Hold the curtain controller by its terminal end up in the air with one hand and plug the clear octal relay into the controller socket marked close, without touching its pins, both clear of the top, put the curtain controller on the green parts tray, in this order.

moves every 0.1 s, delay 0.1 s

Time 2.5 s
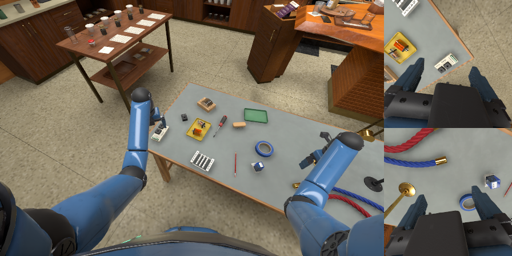C553 R647682331504600505400504493094e589641274 L455669379504600507403506478094e450638300

hold
B501503498
B503509492
R499499500 L499500500 B507518485
B511527477
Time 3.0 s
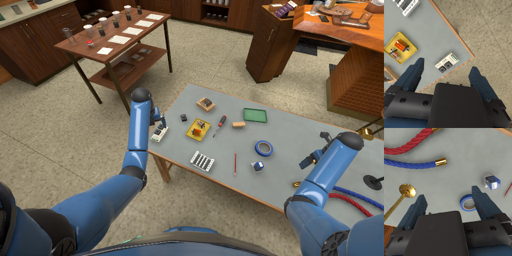C553 R647683332503600505400504493094e588641275 L454668379504600507403505478094e449638301

B514535470
B517542464
B520549459
B522554454
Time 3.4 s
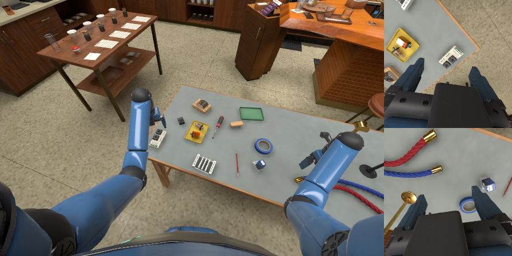C553 R647682332504600505400504493094e589641275 L455669379504600507403506478094e450638300

B524558450
B526561447
B527562446
B526562446
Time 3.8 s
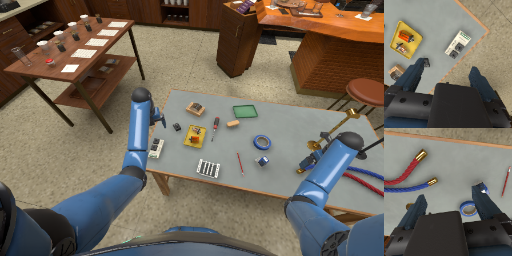C553 R647682332504600505400504493094e591641275 L455669379504600507403506478094e452638298

B526562447
B525559449
B523555452
B520551456
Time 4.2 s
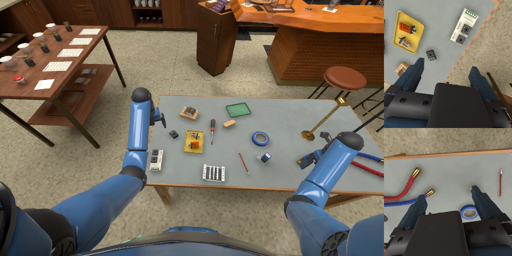C553 R648682331504600505400504493094e592641275 L455669379504600507403506478094e453638298

B518545461
B515537467
B512530474
B508522482
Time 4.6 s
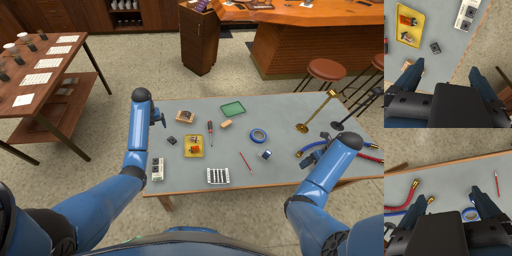C553 R648682331504600504400504493094e590641274 L455669378505600506403506478094e451638299

B505513489
hold
hold
hold
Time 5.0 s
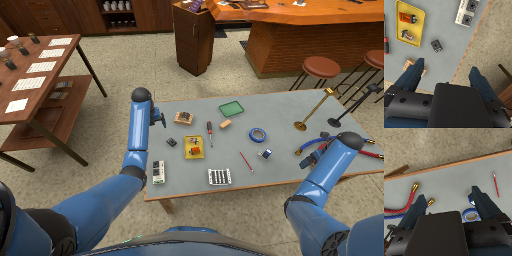C553 R648682331504600504400504493094e590641274 L455669378504600506403506478094e451638299

hold
hold
hold
L498507493503501501500
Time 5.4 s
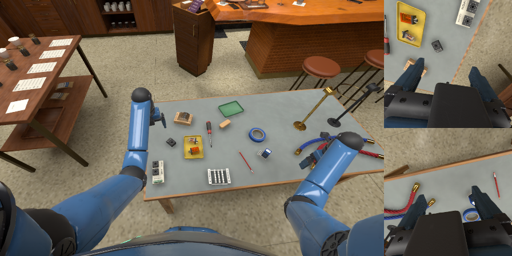C553 R647682331504600505400504493094e589641274 L455669379504600507403506478094e450638300

L499515484506501502500
L500523474507501502500
L500528468507501502500
L499531466507501502500
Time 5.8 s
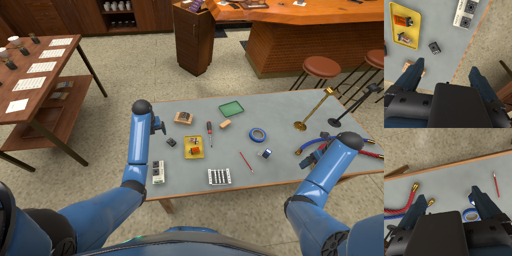C553 R647682331504600504400504493094e589641274 L455677370502599515402505480094e450644289

L498533467507501502500
L497534468507502502500
L498534468506502503500
L499533468506501503500
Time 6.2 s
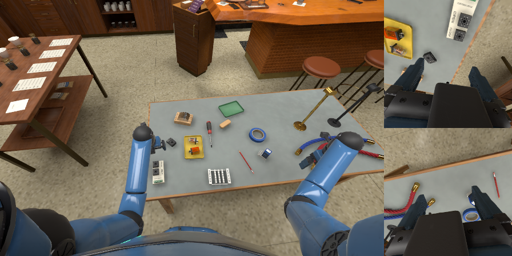C553 R647682331504600505400504493094e589641274 L454691356499597525402504483094e450651266

L499533468506501502500
L498535468506501502500
L498536470506501502500
L499537472506501502500
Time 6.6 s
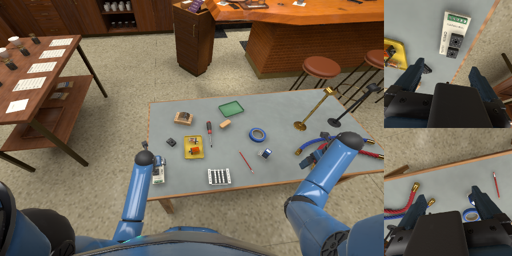C553 R647682331504600505400504493094e589641274 L453706342496594534401502485094e449653245

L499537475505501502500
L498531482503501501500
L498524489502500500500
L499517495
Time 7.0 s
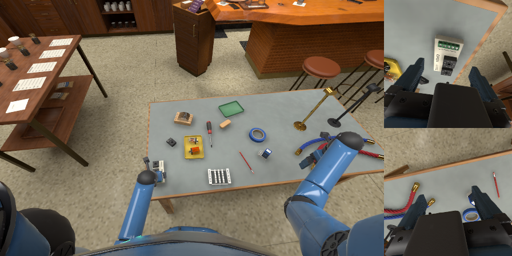C553 R647682331504600505400504493094e589641274 L452721333495592539401500486094e447651233

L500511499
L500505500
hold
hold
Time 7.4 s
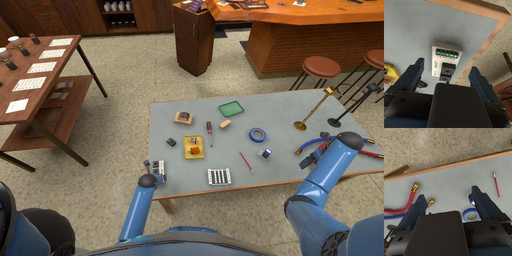C553 R647682331504600504400504493094e589641274 L452725332495591540401501486094e447651232

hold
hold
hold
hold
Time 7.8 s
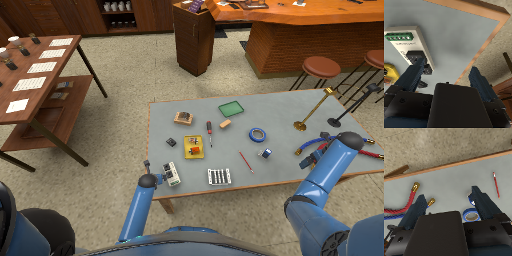C553 R647682331504600505400504493094e589641274 L452725332495592540401501486094e447651232

L509498500500499501500
L520497499500497501500
L527497498500494500500
L530497497500491500500
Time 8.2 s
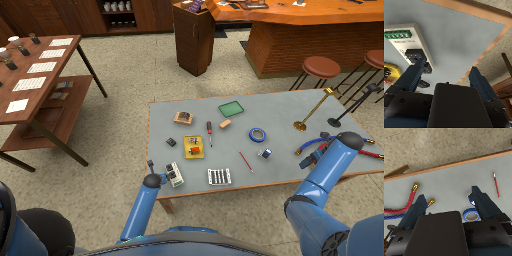C553 R647682331504600505400504493094e589641274 L459724332492591540402500481094e445651233

L531498498500488500500
L531501498500487500500
L528508500500489499500
L523516503500492499500
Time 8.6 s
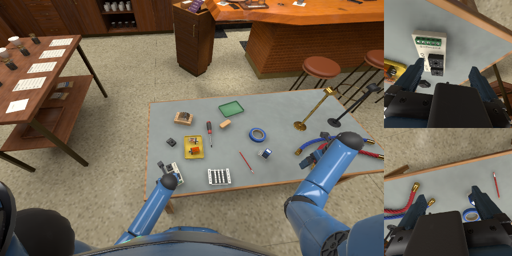C553 R647682331504600504400504493094e589641274 L473725331485591538407499464094e444652241

L514520505
L506520505
L501518504
L499515504500500500500
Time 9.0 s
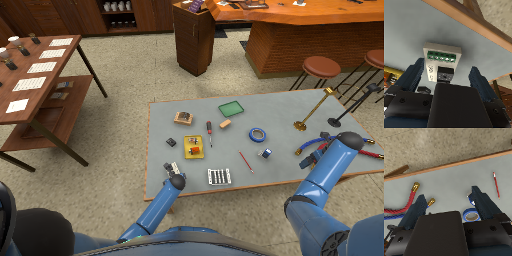C553 R647682331504600504400504493094e589641274 L477733333484591537408500461094e447653246

L496515503
L493515501
hold
hold
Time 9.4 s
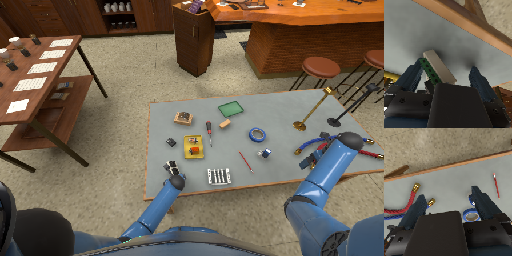C553 R647682332504600505400504493094e589641275 L476737334484591538408501460094e448653248

L499499500
hold
hold
hold
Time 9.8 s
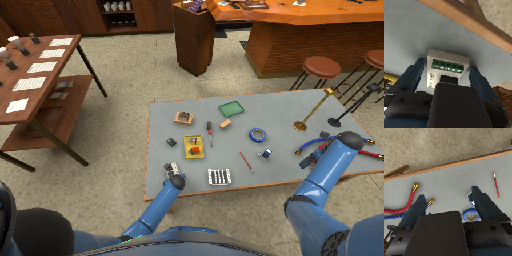C553 R647682331504600505400504493094e589641275 L476737334483591537408500460094e448653249

L501500500
hold
hold
L500499500
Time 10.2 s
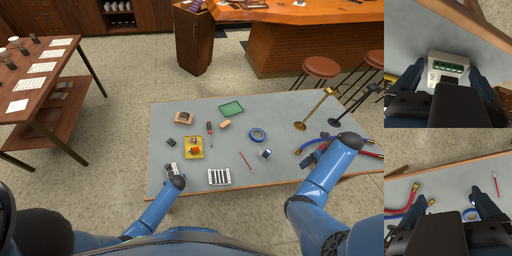C553 R647682331504600504400504493094e589641274 L476737334483591537408500460094e448653248

hold
hold
L500500499500500500460
L500500500500500500460
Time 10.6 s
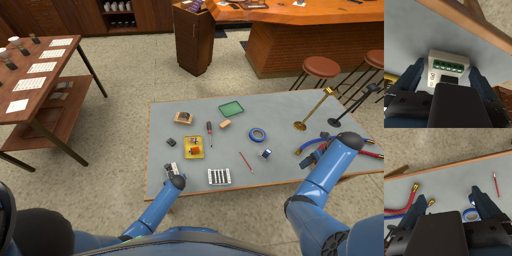C553 R647682331504600505400504493094e589641274 L476737334483591537408500460094e448653249

L500500500500500500460
L500500500500500500460
L499500500500500500460
L499500500500500500490
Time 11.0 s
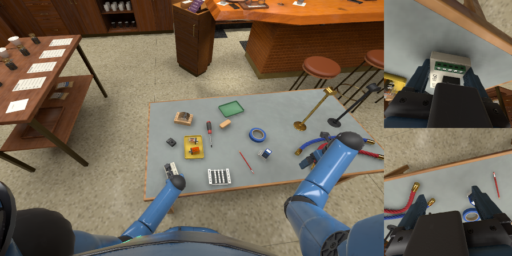C553 R647682331504600504400504493094e589641274 L476737334484591537408500461068e448653248

R498499500501496501462 L500495500500500500490
R494498501503488502500 L501488500500500500490
R486496501505479502500 L503478502501500499500
R475493501507471503500 L506470502501499498500
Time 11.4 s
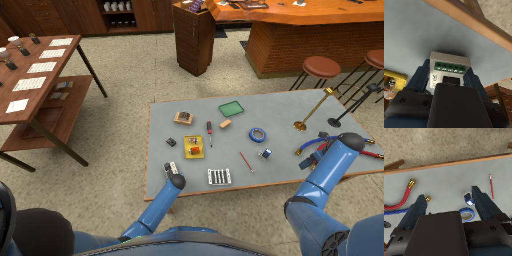C553 R644682332501600509403503475091e588642272 L477732334484591537408500461068e447653247

R466490501509467502500 L510467503500498496500
R461489501511466501500 L513467505500498494500
R459489502512467500500 L515468506500497493500
R457488503513469499500 L516469506500497492500
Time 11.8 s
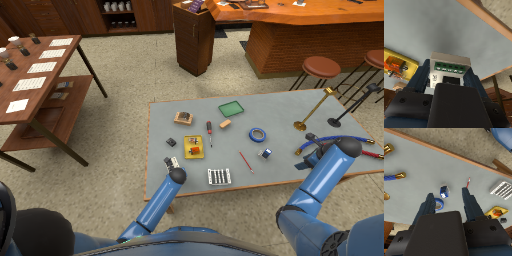C553 R628677333492597523427509432056e580647266 L482718336491593537410508457068e447653247

R456488503513470498500 L518469507500497491500
R455488503513470497500 L518470507499496491500
R454487503513470497500 L519471507499496490500
R454487502513470497500 L520471507499496490500
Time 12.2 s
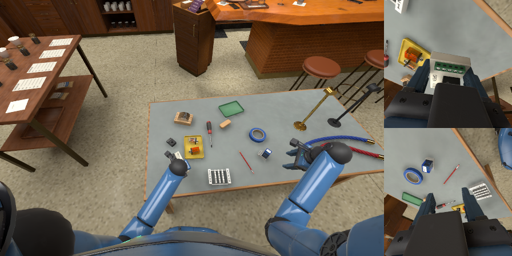C553 R611672334484593534460526412056e573650260 L489707338500594535414518453068e448653248

R454487502513471496500 L520471508499496490500
R453487502513472495500 L521471508498496489500
R452487502514473495500 L521472508498496489500
R452488503515473494500 L521472508498496489500
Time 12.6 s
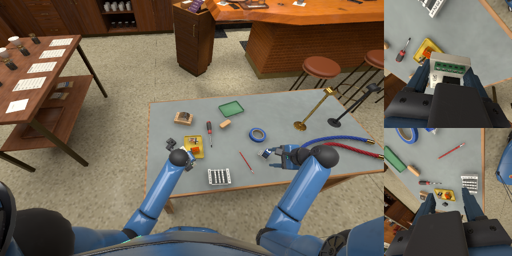C553 R590666335474587543502545411056e565652253 L499694342514593533421530447068e451653253

R453488503516474493500 L522472508498496489500
R453487503517476493500 L522472508497496489500
R452487503518476492500 L523473508497496488500
R452488504518477491500 L523473508496495488500
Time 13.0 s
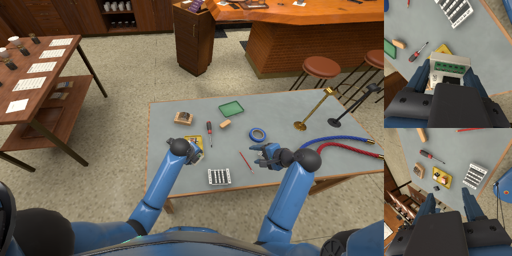C553 R567660337464577552544563437056e557653243 L510681346529591530432542440068e456652261

R452489504519478491500 L523473508496495488500
R452489505519478490500 L523473508495496487500
R452490506520479489500 L523473508495496486500
R452492507520480489500 L522474508494495486500
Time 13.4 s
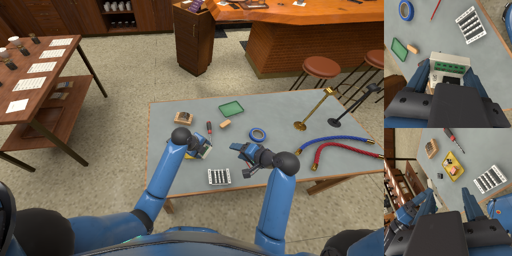C553 R548656339458569559568567470056e555653236 L519671349543587526444548433068e459651267

R458494507517484491500 L519478506494495488500
R467497507511491495500 L514484504495497490500
R478501507505496498500 L509490502496498492500
R487503506 L504495501497498495500
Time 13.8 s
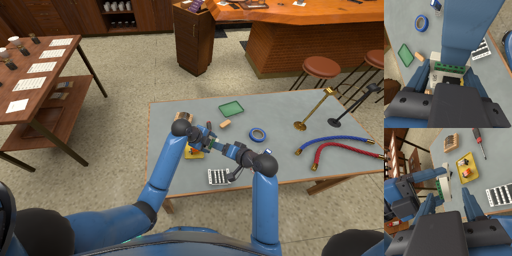C553 R531654342454561564579561499056e556652232 L526662351557580521457550425068e461649274

R493503505 L501497500499499497500
R497501502
L500499500
hold
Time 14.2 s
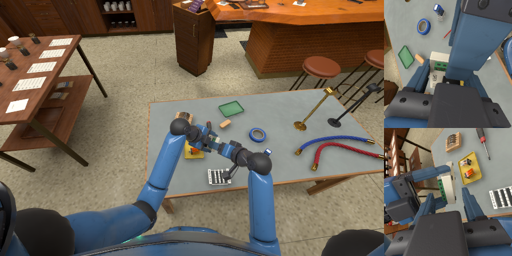C553 R529655344453561564579562499056e557652233 L527662351559578520459550424068e461649274

hold
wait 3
R501499499
hold
hold
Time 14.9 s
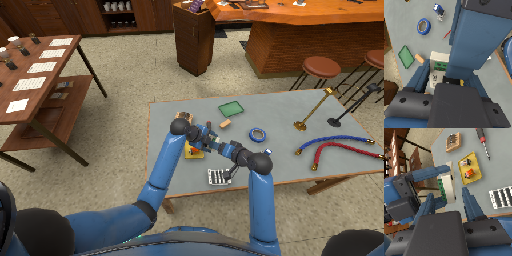C553 R529655343453561564579562499056e557652233 L527662351559579520459550424068e461649274

R500500500
R499501501
R495506506501500500500
R491511511502500499500
R488515515502500499500
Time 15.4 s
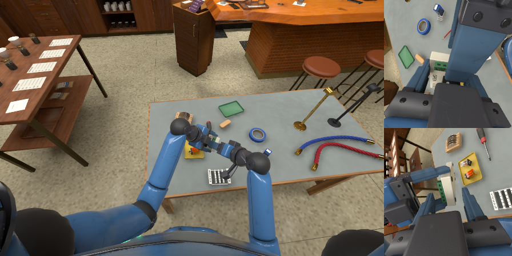C553 R528657345453560565579562499056e557653233 L527662351559579520459550424068e461649274

R487516516
R490512513
R494507508
R497504503
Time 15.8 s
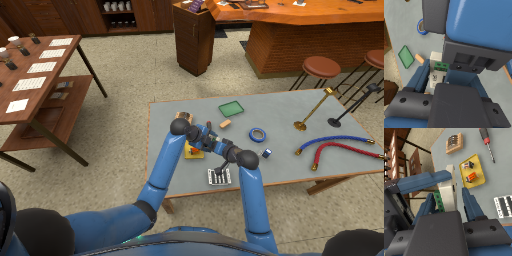C553 R523663352454560566579561500056e557653237 L527662351559579520459550424068e461649274

R499501500
hold
R500499499500500500460
R500500500500500500460
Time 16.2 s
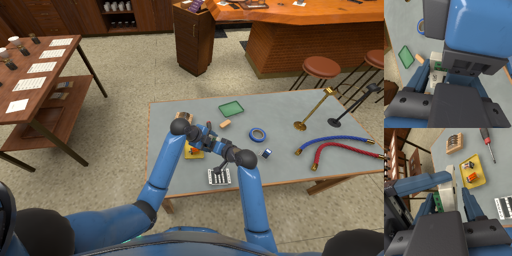C553 R523664352454560566579561500056e557653238 L527662351559579520459550424068e461649274

R500500500500500500460
hold
R500499499500500500460
R501500499500500500490 L499499500
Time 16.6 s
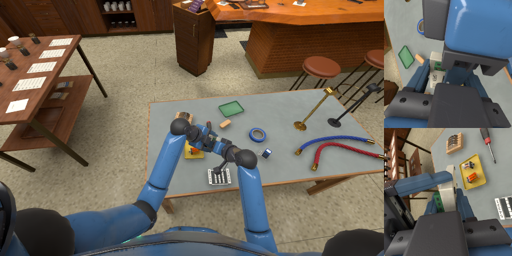C553 R523664352454560566579561500034e557653238 L527662351558579520459550424068e461649274

R500500499500500500490 L499499500
R500500500500500500490
hold
R501499499
R501499499
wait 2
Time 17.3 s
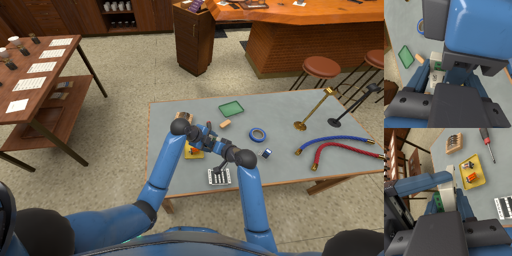C553 R523664352454560566580561500034e557653238 L527662351558579520459550424068e461649274

L499500500500500500517
hold
hold
L499499500
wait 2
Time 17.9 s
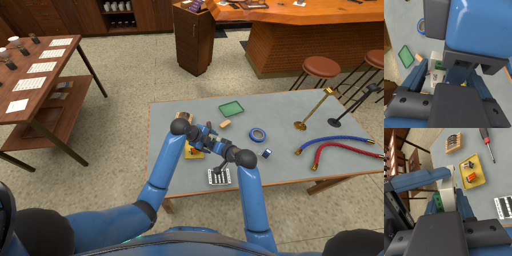C553 R523664352454560565579561500034e557653238 L527662351558579520459550424084e461649274

hold
hold
R500498501499501502500 L496495499
R502495504497503503500 L489486499
R504491510496505504500 L482480502495494499462
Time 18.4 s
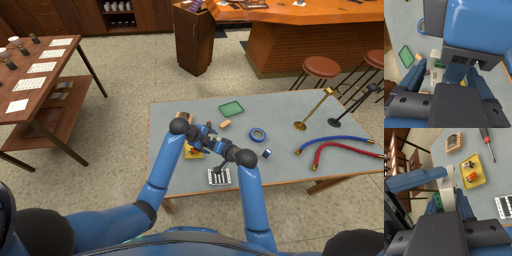C553 R523663353454561565578563497034e557653239 L524659351558579520459550424085e460649274

R505486515495506504500 L479479508486484496500
R507484518495505504500 L479482514479476494500
R508483519496505504500 L481487518476472495500
R507484519497504503500 L485491519476471495500
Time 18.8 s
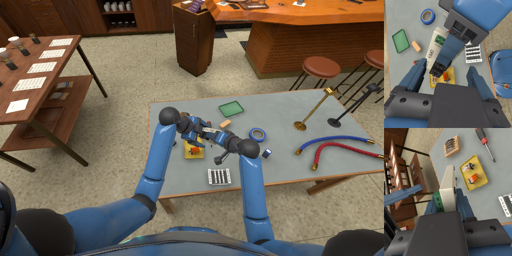C553 R526657360455563564573567486034e556653250 L516652357558580517490527404075e460646282

R507484519498504502500 L487493519476471495500
R508483518498504502500 L488495518476471495500
R507482517498503503500 L489496519476471496500
R507483518498503503500 L490497519476471496500
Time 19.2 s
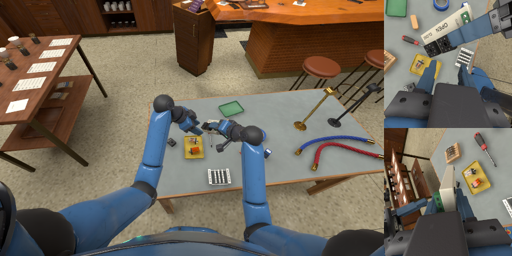C553 R529651368457564564570568480034e556652258 L511650364557581513529495404047e460643289

R507484519497503502500 L490498520476470497500
R507483519497503502500 L491499520476470497500
R507483518498503502500 L491499521477470498500
R507483518498503502500 L492500520477470498500
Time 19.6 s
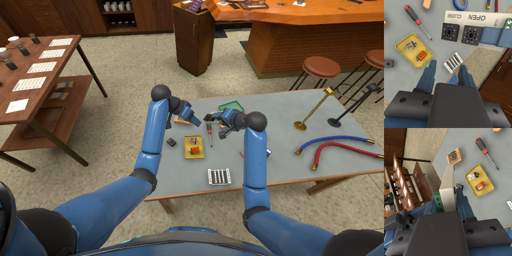C553 R532644376457565563567570474034e557649270 L507649373556583508566462435047e460638298

R507483518498503502500 L492500519477469498500
R508483518498503502500 L492500519477469499500
R508483518498503502500 L493501520477469500500
R507483518498504502500 L494501520478469500500
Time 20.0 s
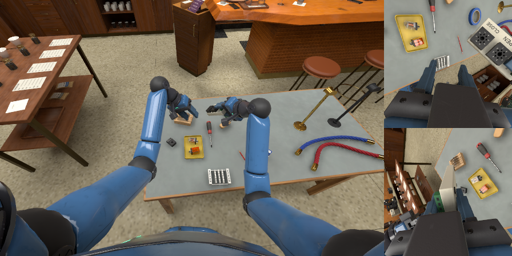C553 R536636385458566562563570467034e558643284 L503649383554584504584447495047e459631309

R507483518498504502500 L494501519478469500500
R507483518498503502500 L493501518478469500500
R507483518498503503500 L494502517478469500500
R507483518498504503500 L495502517478469501500
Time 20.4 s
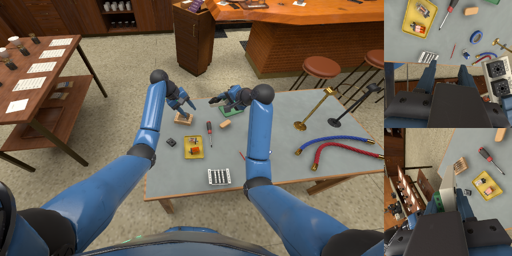C553 R538630392459567562559571462034e559639291 L501650391552585500576453544047e459625314

R507483518497505502500 L495501516478469502500
R508483518497505502500 L495501515478469502500
R508483518497505503500 L496502514479468503500
R506485515497505504500 L496501511481472503500
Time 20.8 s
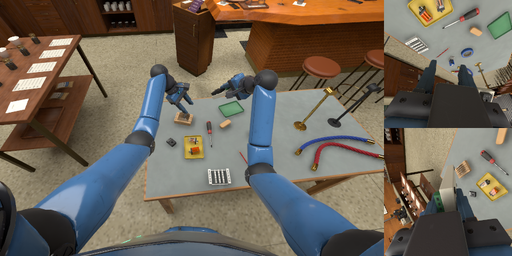C553 R542623401461569561554571455034e560632300 L499651398551586495546478586047e459616322

R504488511497505504500 L498500506486479502500
R503492507497505503500 L499500503490485502500
R502495503497504502500 L500500500494490501500
L500499499497494501500
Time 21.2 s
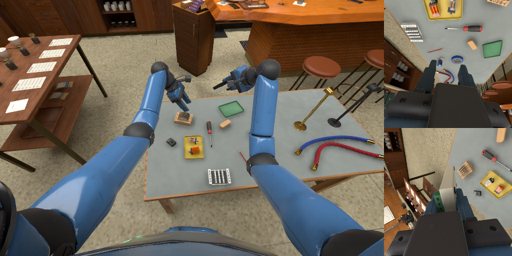C553 R544619406462570560546571447034e561627306 L498652401550586492518498598047e459610326

hold
L500499499500500500500
hold
hold
R500500499 L500500500
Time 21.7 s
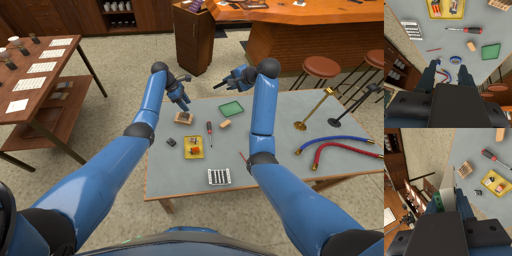C553 R544619406462570560546571446034e561626307 L498652401549587493515500599047e459610326

R500502499e500503500 L500503500e500503501
R500506499e500508501 L500507499e500508500
R500511499e500513501 L500512499e500513500
R500515500e500517501 L500516500e500517500
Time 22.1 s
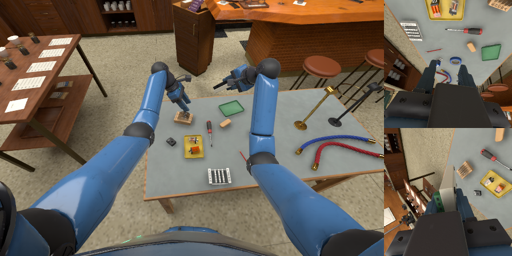C553 R544619406462570560546571446034e561625307 L498652401549587493515500599047e459609326

R500519500e500520500 L500519500e500520500
R500522500e500522499 L500523499e500521500
R500524499e500522498 L500525499e500521500
R500523499e500522498 L500523499e500520500
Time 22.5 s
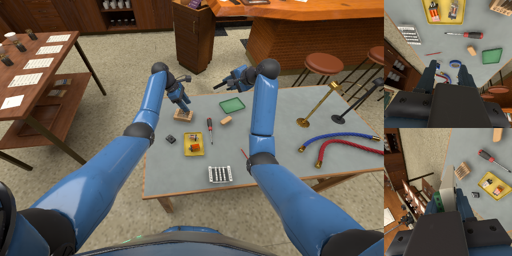C553 R544620406462570560546571446034e561625307 L498653401549587493515500599047e459609326

R500520499e500520500 L499520499e500519500
R500517499e500519501 L499518499e500519500
R500517499e500519501 L500518500e500519500
R500518499e500520500 L500519500e500519500
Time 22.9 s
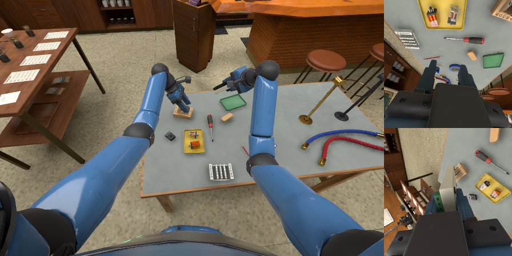C553 R544621406462570560546571446034e561626306 L498654401549587493515500599047e459609326

R500518499e500519500 L500519499e500519500
R500517499e500518501 L500518499e500519500
R500517499e500519501 L500518499e500519500
R500517499e500519501 L500518500e500519501
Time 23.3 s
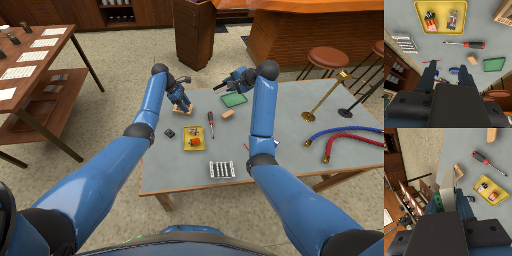C553 R544621406462570560546571446034e561627306 L498654401549587493515500599047e459610326

R500517500e500519501 L500518500e500519501
R500519500e500520500 L500519499e500520500
R500519499e500520500 L500520499e500520500
R500518499e500520500 L500519499e500520500
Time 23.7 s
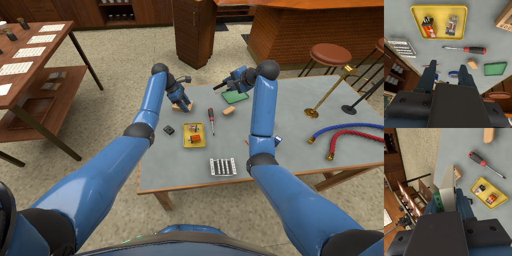C553 R544621406462570560546571446034e561626306 L498654401549587493515500599047e459609326

R500517499e500519501 L500518500e500519501
R499519499e500520500 L500519500e500519500
R499518499e500520500 L500519499e500520500
R500519499e500520500 L500519499e500520500
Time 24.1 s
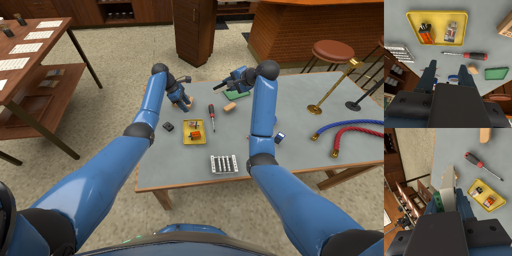C553 R544621406462570560546571446034e561626306 L498654401549587493515500599047e459609326

R500518500e500519500 L500519499e500520500
R500517500e500519501 L500518499e500519500
R500518499e500519501 L500518500e500519500
R500519499e500520500 L500519500e500519501
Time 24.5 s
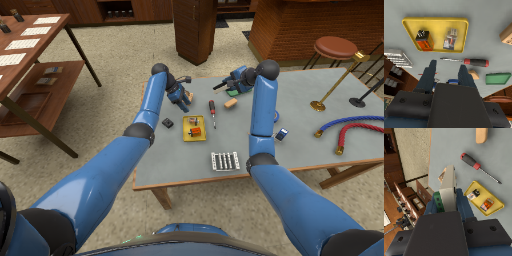C553 R544621406462570560546571446034e561627306 L498654401549587493515500599047e459610326

R500519499e500520500 L500519499e500520500
R500518499e500519500 L500519499e500520500
R500517499e500519501 L500518499e500519500
R500516499e500519501 L500517500e500519501
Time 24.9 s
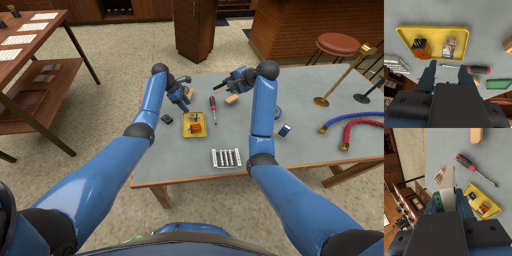C553 R544621406462570560546571446034e561626306 L498654401549587493515500599047e459609326

R500515499e500518502 L500515500e500519501
R500512500e500516503 L499512499e500518501
R500507500e500510502 L499508499e500512500
R500503499e500504500 L500504499e500505501
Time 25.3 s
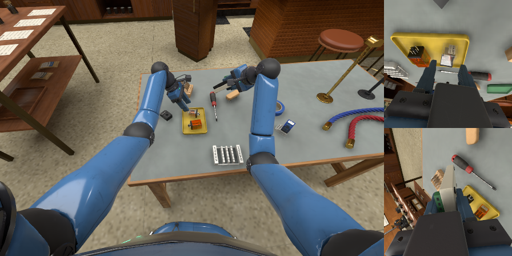C553 R544619406462570560546571446034e561625307 L498652401549587493515500599047e459609326

hold
hold
hold
hold
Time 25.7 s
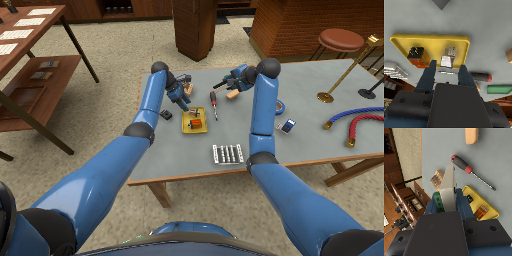C553 R544619406462570560546571446034e561626307 L498652401550587493515500599047e459610326

L504508499
L509515498
L512520497
L512521498
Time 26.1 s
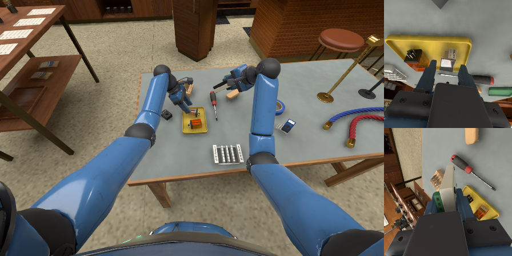C553 R544619406462570560546571446034e562626307 L501656400550587492515500599047e460610326

L510518498500500500500
L507513499
L504509500
L502505499
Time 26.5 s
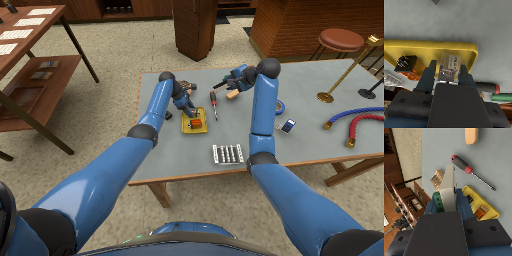C553 R544619406462570560546571446034e561626307 L505664400550587492515500599047e462611325

L501502499
hold
hold
L500500500500500500460
L500500500500500500460
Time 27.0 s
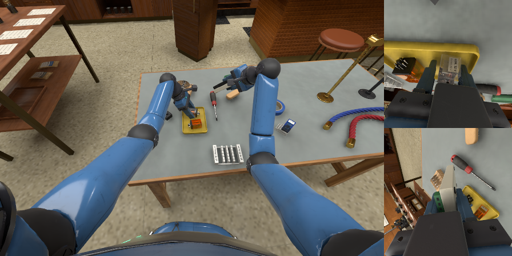C553 R544619406462570560546571446034e561626307 L505665400550587492515500599047e462611325

L500499499500500500460
L499499499500500500460
R500498500 L499497500
R497496505499498502500 L498487500501501500500
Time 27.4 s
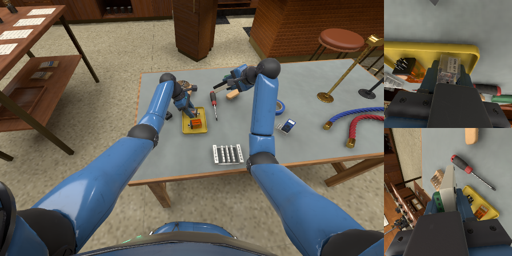C553 R544619406462570560546571446034e561626307 L505665400549587492515500599038e462611325

R494495511498496505500 L495474501503503499500
R487493514498493507500 L489463503511510497500
R480493514498491508500 L484456505520517495500
R474493509497490509500 L482456507524521494500
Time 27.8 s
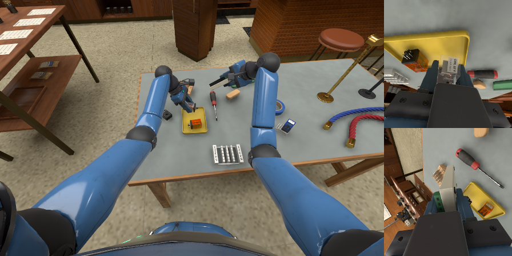C553 R538617412450568553544573448034e562619313 L501650401552585500529483594038e459614323

R469495502497491509500 L481458509526522495500
R468497496497492509500 L483461510528522496500
R468500491497492508500 L484463511530522498500
R469501487498492507500 L486465512531522500500
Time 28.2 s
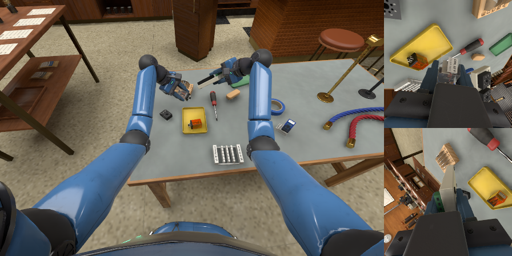C553 R525616411435563542541576449034e560616316 L493633406560579516554446564038e454616322

R471502485498493507500 L488467513531521501500
R477501487498494506500 L491470514531520502500
R484501490498495504500 L493472515532519504500
R490501493499496503500 L498476516533518505500
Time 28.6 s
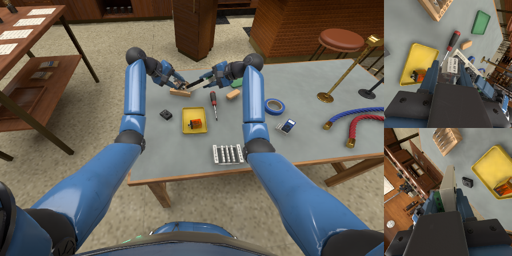C553 R515617406427559534540577451034e558618315 L489621411565570530568429521038e451616323

R495500495500498503500 L502481516532516506500
R498499497500499502500 L506490513525512506500
L510498509516508504500
R500498500 L510504505508504502500
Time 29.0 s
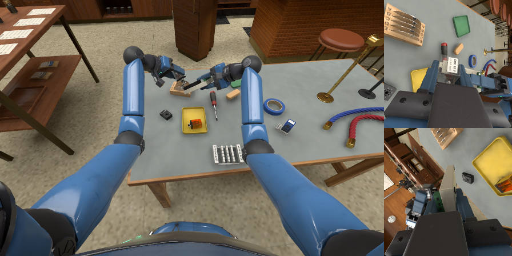C553 R513618405424557531539578451034e557618314 L491615418567560543573437474038e450617322

L508506501
L504504499
hold
L500499499
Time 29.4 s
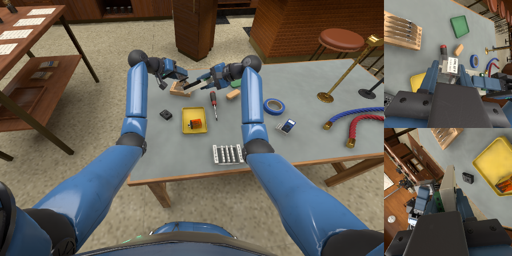C553 R513618405424557531539578451034e557618314 L493617419567559544573438472038e451618321

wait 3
L504501499
L507504498499500499500
L505504497
L502502497
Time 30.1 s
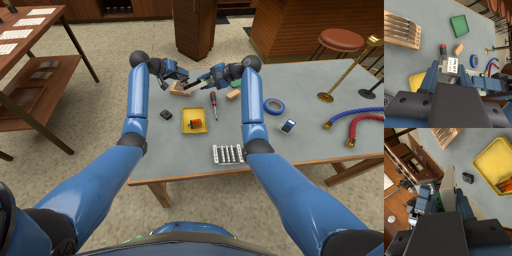C553 R513618405424557531539578451034e557618314 L495618418568559544573437473038e452618321

L501502497
L501502497
L502501498
L502501498
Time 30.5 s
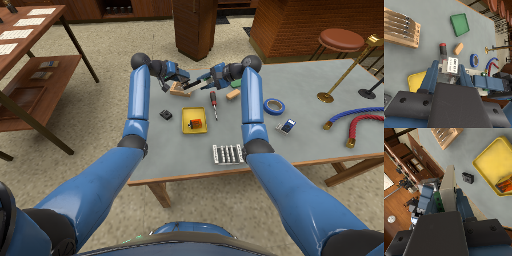C553 R513618405424557531539578451034e557618314 L496619417568559543572437473038e452619320

L502501498
L501501498
L501500498
hold
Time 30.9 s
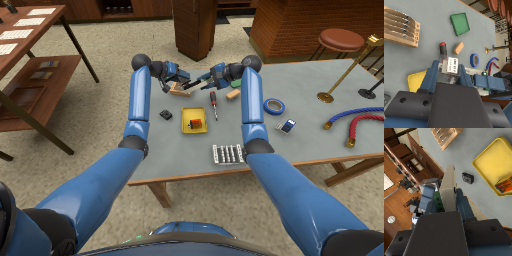C553 R513618405424557531539578451034e557618314 L496620417568559543573437473038e453620319

hold
hold
L501502498499501499500
L502504497498501499500
L503505496498500499500
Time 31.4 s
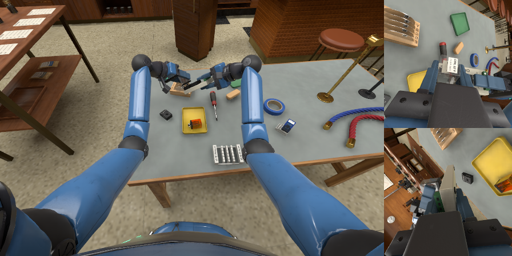C553 R513618405424558531539578451034e557618314 L496620417568559543572436473038e453620319

L504506495498500498500
L505508495
L506509494497501499500
L507510494497501498500
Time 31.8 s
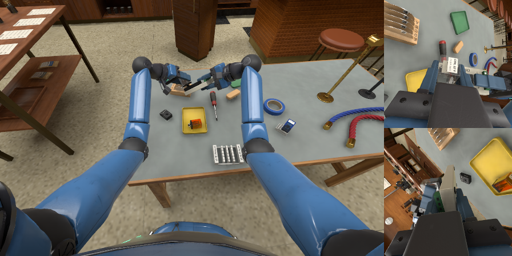C553 R513619404425560530541576450034e557618315 L497622416569558542571434474038e453621318

L507510493497501498500
L507510493497501498500
L508510493496501498500
L508510493
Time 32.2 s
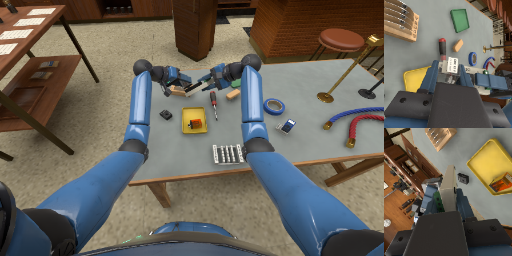C553 R514619404427562528543574449034e557617315 L498624415571558541569432476038e453623317

L508511493497501499500
L509511493497501498500
L509511493
L508510493
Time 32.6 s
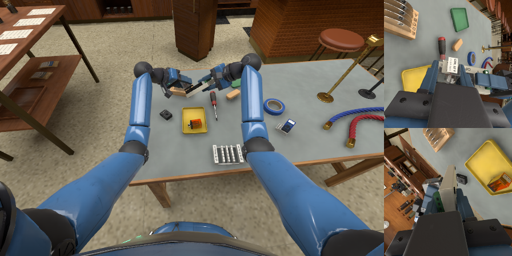C553 R515620404428564527544573448034e557617315 L499626414572556541568430478038e453624316

hold
hold
hold
L505504497499501502500
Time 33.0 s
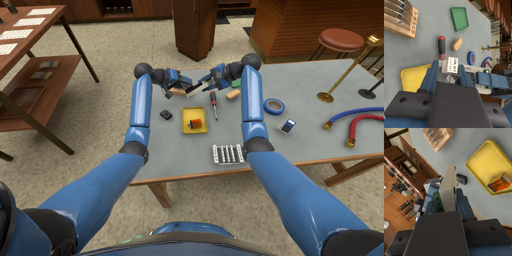C553 R514620404428563528544573448034e557617315 L499626413572556540567429478038e453624316

L502500499500501503500
L500497501502501503500
L499496502502501503500
L499494503503501504500
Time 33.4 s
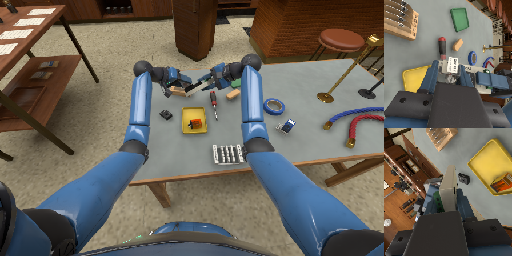C553 R513619404426560530542576450034e557617315 L498624414570558541570432476038e453622317

L498492503504500504500
L497491504504500503500
L497491504503499502500
L497493503502499501500
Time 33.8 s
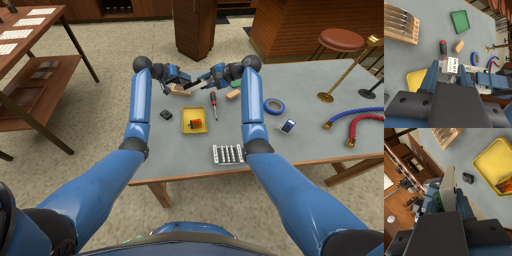C553 R512617405424557532538579452034e557618314 L497621416568560543573437472038e453621319

hold
hold
L500500499500499499500
L501503498499499498520
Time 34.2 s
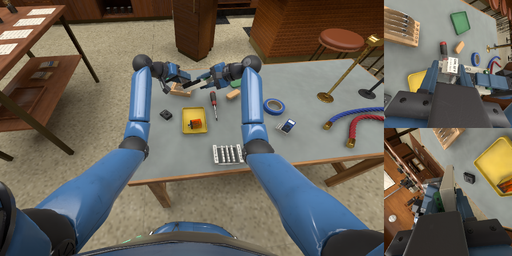C553 R512617405424556532538579452034e557618314 L497620416567560543573438471038e453620319

L501502498
hold
hold
hold
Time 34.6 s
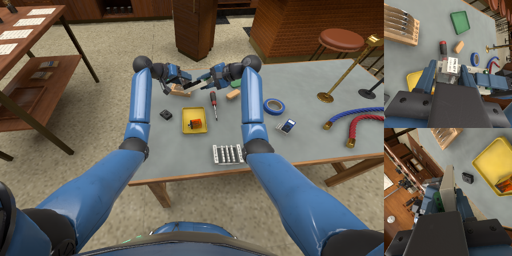C553 R513618405424557531539578451034e557618314 L497621416568559543572437472058e453621318

hold
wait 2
R499498501506500498500 L491492494
R496498504512499495500 L482484488498499499533
R488497510518499491500 L472477484490493497500
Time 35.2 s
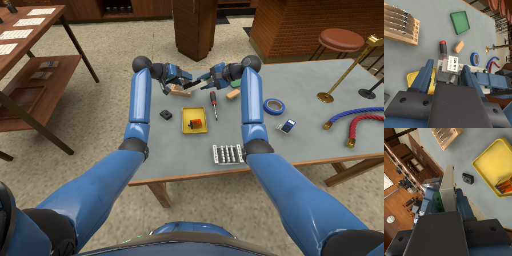C553 R512618405425558533540579454034e556619314 L496620415568559543572437473058e452622318

R481496516521499488500 L469473484481486495500
R476496520522498487500 L476475490474481493500
R474495523521498486500 L488480498470478492500
R476495522521499485500 L502486506470476493500
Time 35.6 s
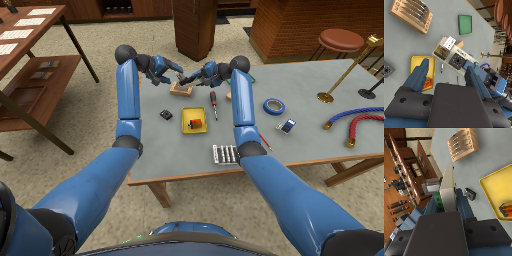C553 R505617412434558548555581478034e551619313 L484610409565565540570429503083e448619321

R479495520520499485500 L514491513471475494500
R485495514516499487500 L525499518473475494500
R492496507512499490500 L531507520477477496500
R497498503508499493500 L529513517485485498500
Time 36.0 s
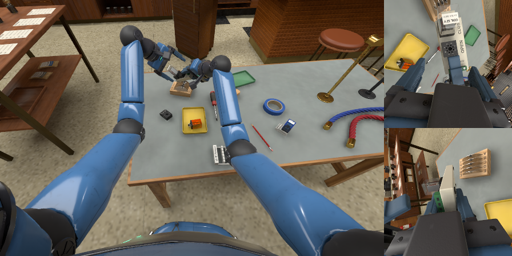C553 R496616421446556563572569500034e542617313 L489607414558575532551436558091e452606329

R500498501505499495500 L522514512493492499500
R500498500503500498500 L514512507
L507509504
L503505502
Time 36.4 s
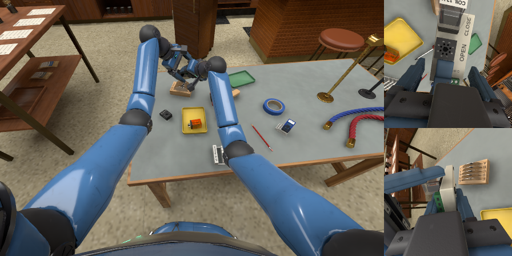C553 R495615422450555567578563506034e540618312 L499612420555579528540446574091e458600331

L501501500
hold
R501498500501500500500
hold
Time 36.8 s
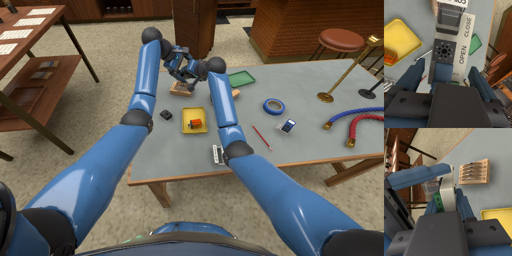C553 R495615422450555567578562506034e541618312 L500614421555578529540445573091e459600331

R500498499
hold
hold
L500498499
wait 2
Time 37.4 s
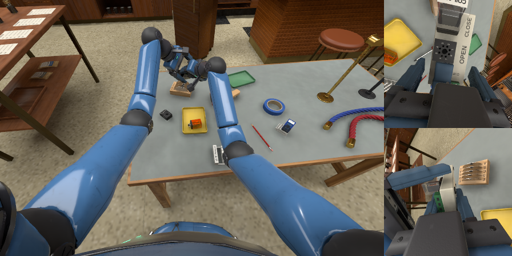C553 R495615422450555567578562506034e541618312 L500614421555578529540445573091e459600331

hold
L500499499500500500460
L500499499500500500460
L501499499500500500460
hold
L500500499500500500460
L500499500500500500460
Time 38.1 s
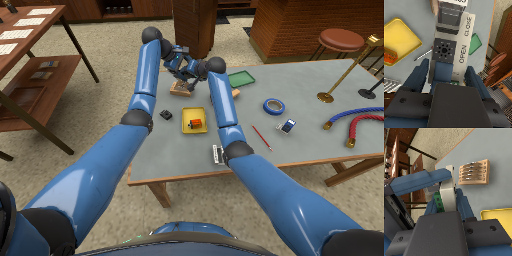C553 R495615422451555567578562506034e541618312 L500614421555578529540445573069e459600331

L500499500500500500490
L500499500500500500490
L500499499500500500490
hold
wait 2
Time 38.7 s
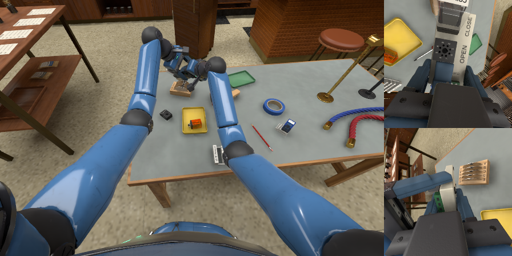C553 R495615422451555567578562506034e541618312 L500614421555579528540445574067e459600331

hold
hold
R500499499500500500523
hold
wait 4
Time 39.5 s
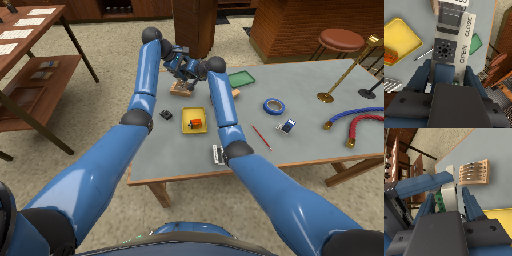C553 R495615422451555567578562506057e541618312 L500614421555579528540446574067e459600331

R503497496
R507492490
R512486483
R517480476
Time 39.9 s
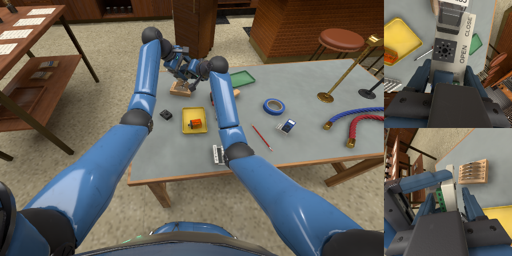C553 R498612418451555567578562506057e542620311 L500614421555579528540446574067e459600331

R518480476
R514484481
R508491488
R503496495
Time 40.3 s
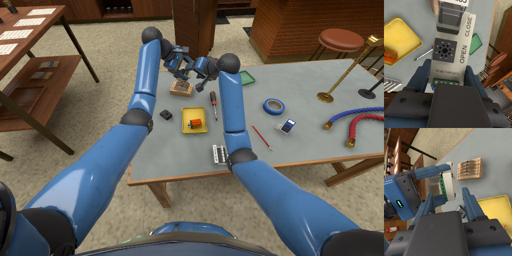C553 R504606410451555567578562506057e544623309 L500614421555579528540446574067e459600332

R500499498
hold
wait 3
R500498499
hold
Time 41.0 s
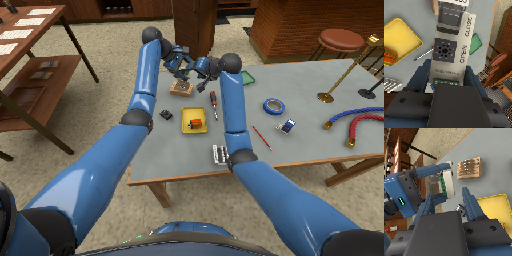C553 R504605409451555567578562506057e545623309 L500614421555579528540446574067e459600332

hold
hold
B501499499
B503497495
L500499500 B507495490
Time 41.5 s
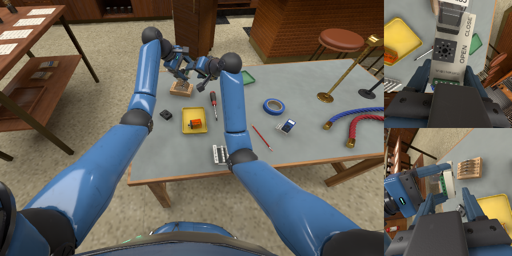C553 R504605409451555567578562506057e545623309 L500614421555578528540445574067e459600332

B511493485
B514490481
B517487477
B521485473
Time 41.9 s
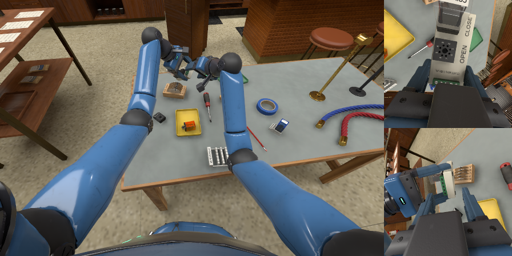C553 R505605409451555567578562506057e545623309 L500614421555578528540445574067e459600332

B523484469
B525482465
B527480463
B528479461
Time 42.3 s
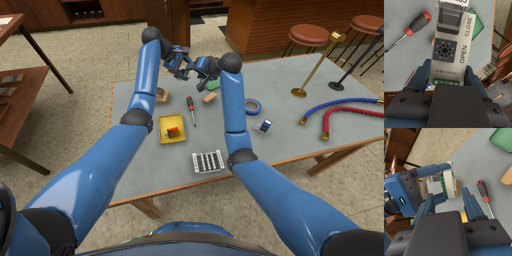C553 R505605409451555567578562506057e545623309 L500614421555578528540445574067e459600332

B529479460
B530478459
B530478459
B529478459
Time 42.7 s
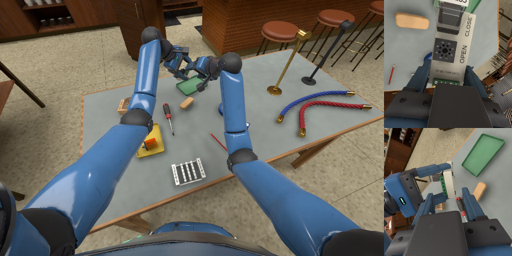C553 R504605409451555567578562506057e545623309 L500614421555579528540446574067e459600331

B528479461
B527480462
B526482464
B524483467
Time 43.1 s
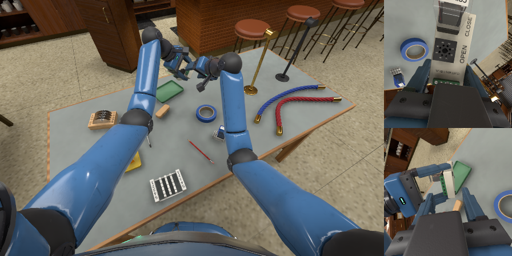C553 R504605409450555567578562506057e546623309 L500614421555579528540446574067e461600333

B521485471
B518487475
B516489479
B512491484
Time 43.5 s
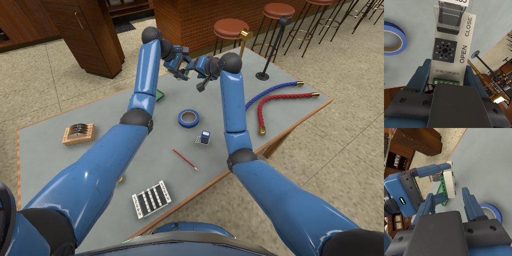C554 R504605409450555567578562506057e544623308 L500614421555579528540446574067e458600331

B509494489
B505497493
hold
hold
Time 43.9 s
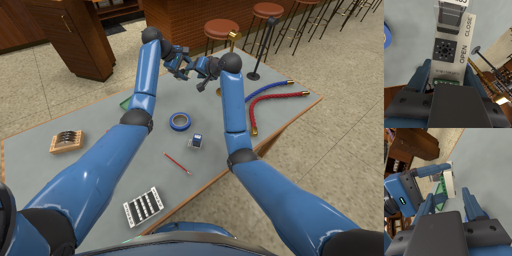C553 R504605409450555567578563506057e544623308 L500614421555579528540446574067e458600331

hold
hold
hold
L495502500504506504500
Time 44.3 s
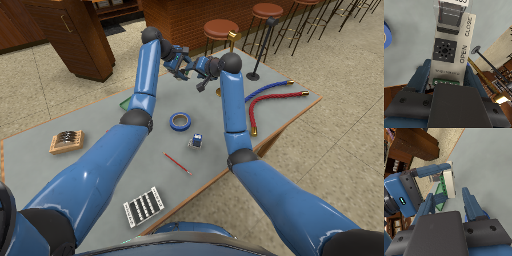C553 R504605409451555567578562506057e545623309 L500614421555578528540445574067e459600332

L486503499509512508500
L473506498513518512500
L462509497515521514500
L456512497515522514500
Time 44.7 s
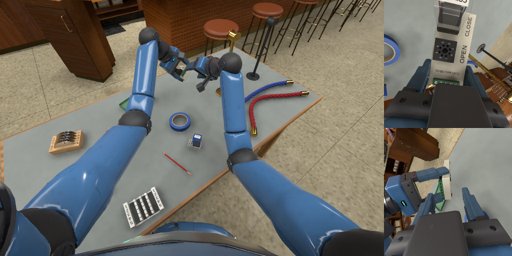C553 R504605409450555567578562506057e544623309 L494616421551581529557443559067e457601331

L454513497513522514500
L455514498512521514500
L455514497512521514500
L455515497511520514500
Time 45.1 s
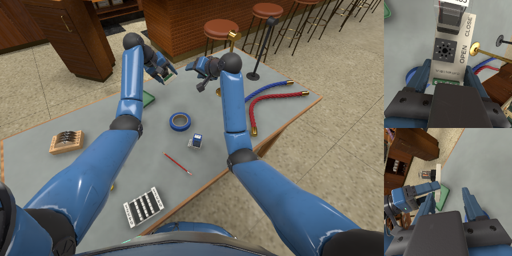C553 R504605409451555567578562506057e545623309 L472623420543585530585450519067e447606329

L454515497511520513500
L455517497510520513500
L455518497509520513500
L456519497509520513500
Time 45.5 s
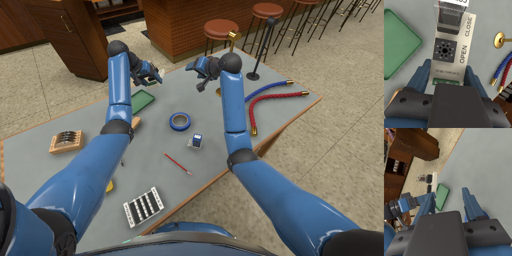C553 R504605409451555567578562506057e545623309 L454630419537588531593465489067e441609327

L457520498509519512500
L458522497508518512500
L459524497507518512500
L461528498506518511500
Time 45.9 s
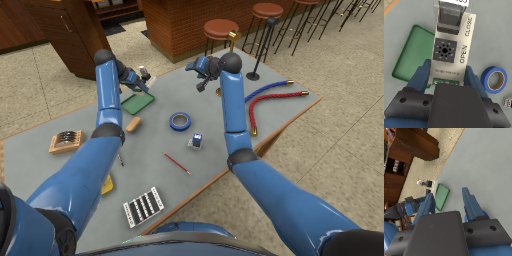C553 R504605409451555567578562506057e545623309 L435639418530590532590485458067e433611325

L466530498506516510500
L476527498504510506500
L486521499
L494514499
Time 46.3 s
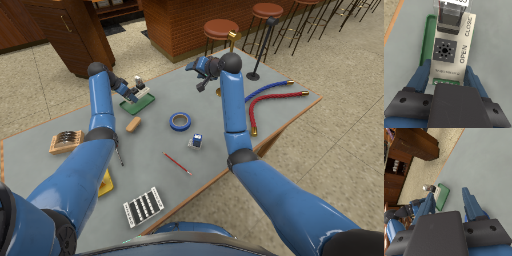C553 R504605409451555567578562506057e545623309 L421653417525592532579500439067e428612323

L498509499
hold
L500499500501500500500
hold
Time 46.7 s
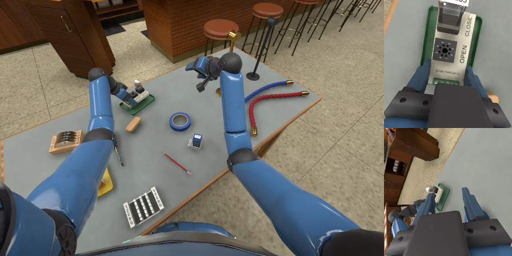C553 R504605409451555567578562506057e545623309 L419658417524592532579501438067e427612322

hold
L501503500
L500508500501501499500
L500511499
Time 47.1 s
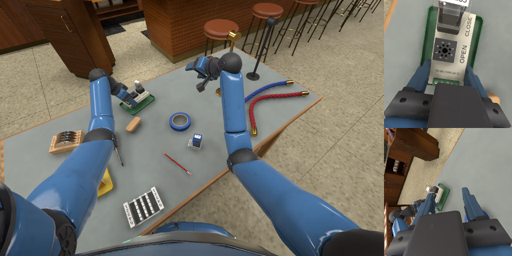C553 R504605409451555567578562506057e545623309 L419659417524592532579501438067e427612322

L499510500
L500509499
L500506500
L500504500
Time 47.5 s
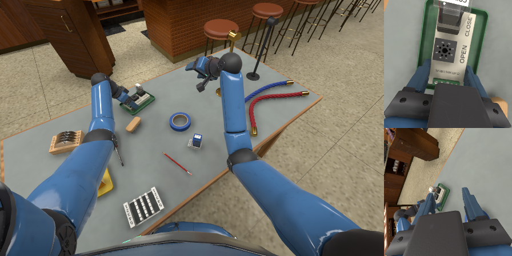C553 R504605409451555567578562506057e545623309 L419664417525591532578501438067e427613322

hold
L500500500
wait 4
L500501500
hold
hold
L500501500500500500511
hold
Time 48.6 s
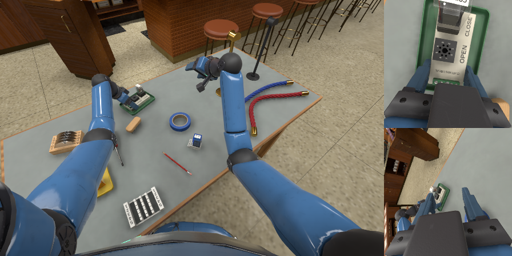C553 R504605409451555567578562506057e545623309 L419665418525591532578500438067e427612322

hold
hold
hold
hold
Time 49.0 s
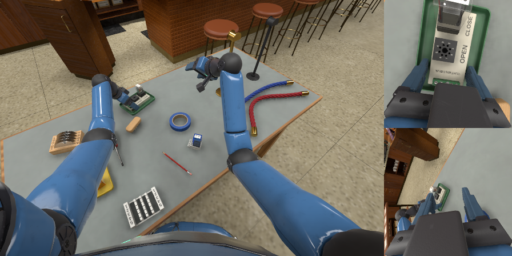C553 R504605409451555567578562506057e545623309 L419665418525591532578500438078e427612322

L499495499
L498486497
L496473495
L494459492
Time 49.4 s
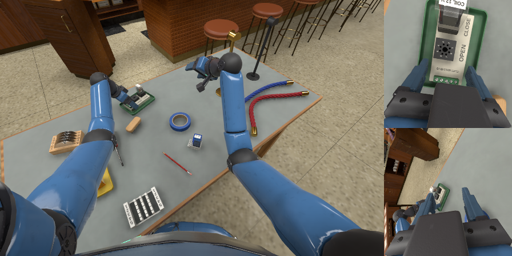C553 R504605409451555567578562506057e545623309 L418661417525591532578500438078e427613322

L493449491500500500516
L493447491
L494453492
L496464494
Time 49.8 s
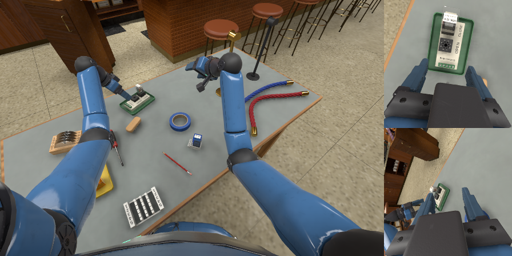C553 R504605409451555567578562506057e545623309 L415638413525591532578501438080e424611322

L498476497
hold
hold
hold
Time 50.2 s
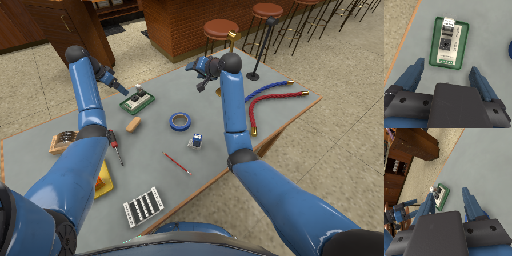C553 R504605409451555567578562506057e545623309 L414632412525591532578501438094e424609323

L500499500
hold
hold
hold
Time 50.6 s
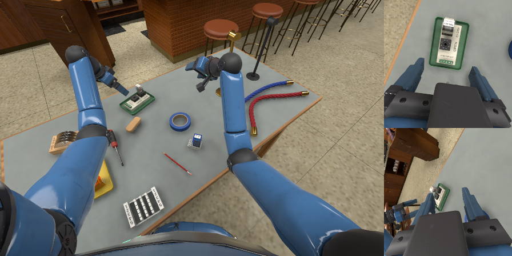C553 R504605409451555567578562506057e545623309 L414632412525591532578501438094e424609323

hold
hold
hold
hold
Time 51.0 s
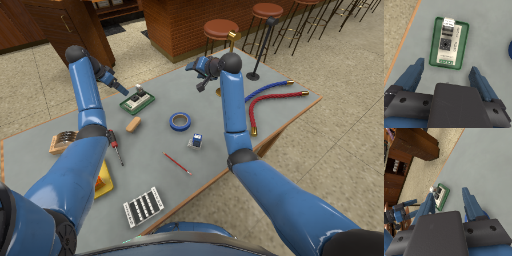C553 R504605409451555567578562506057e545623309 L414632412525591532578501438094e424609323

done
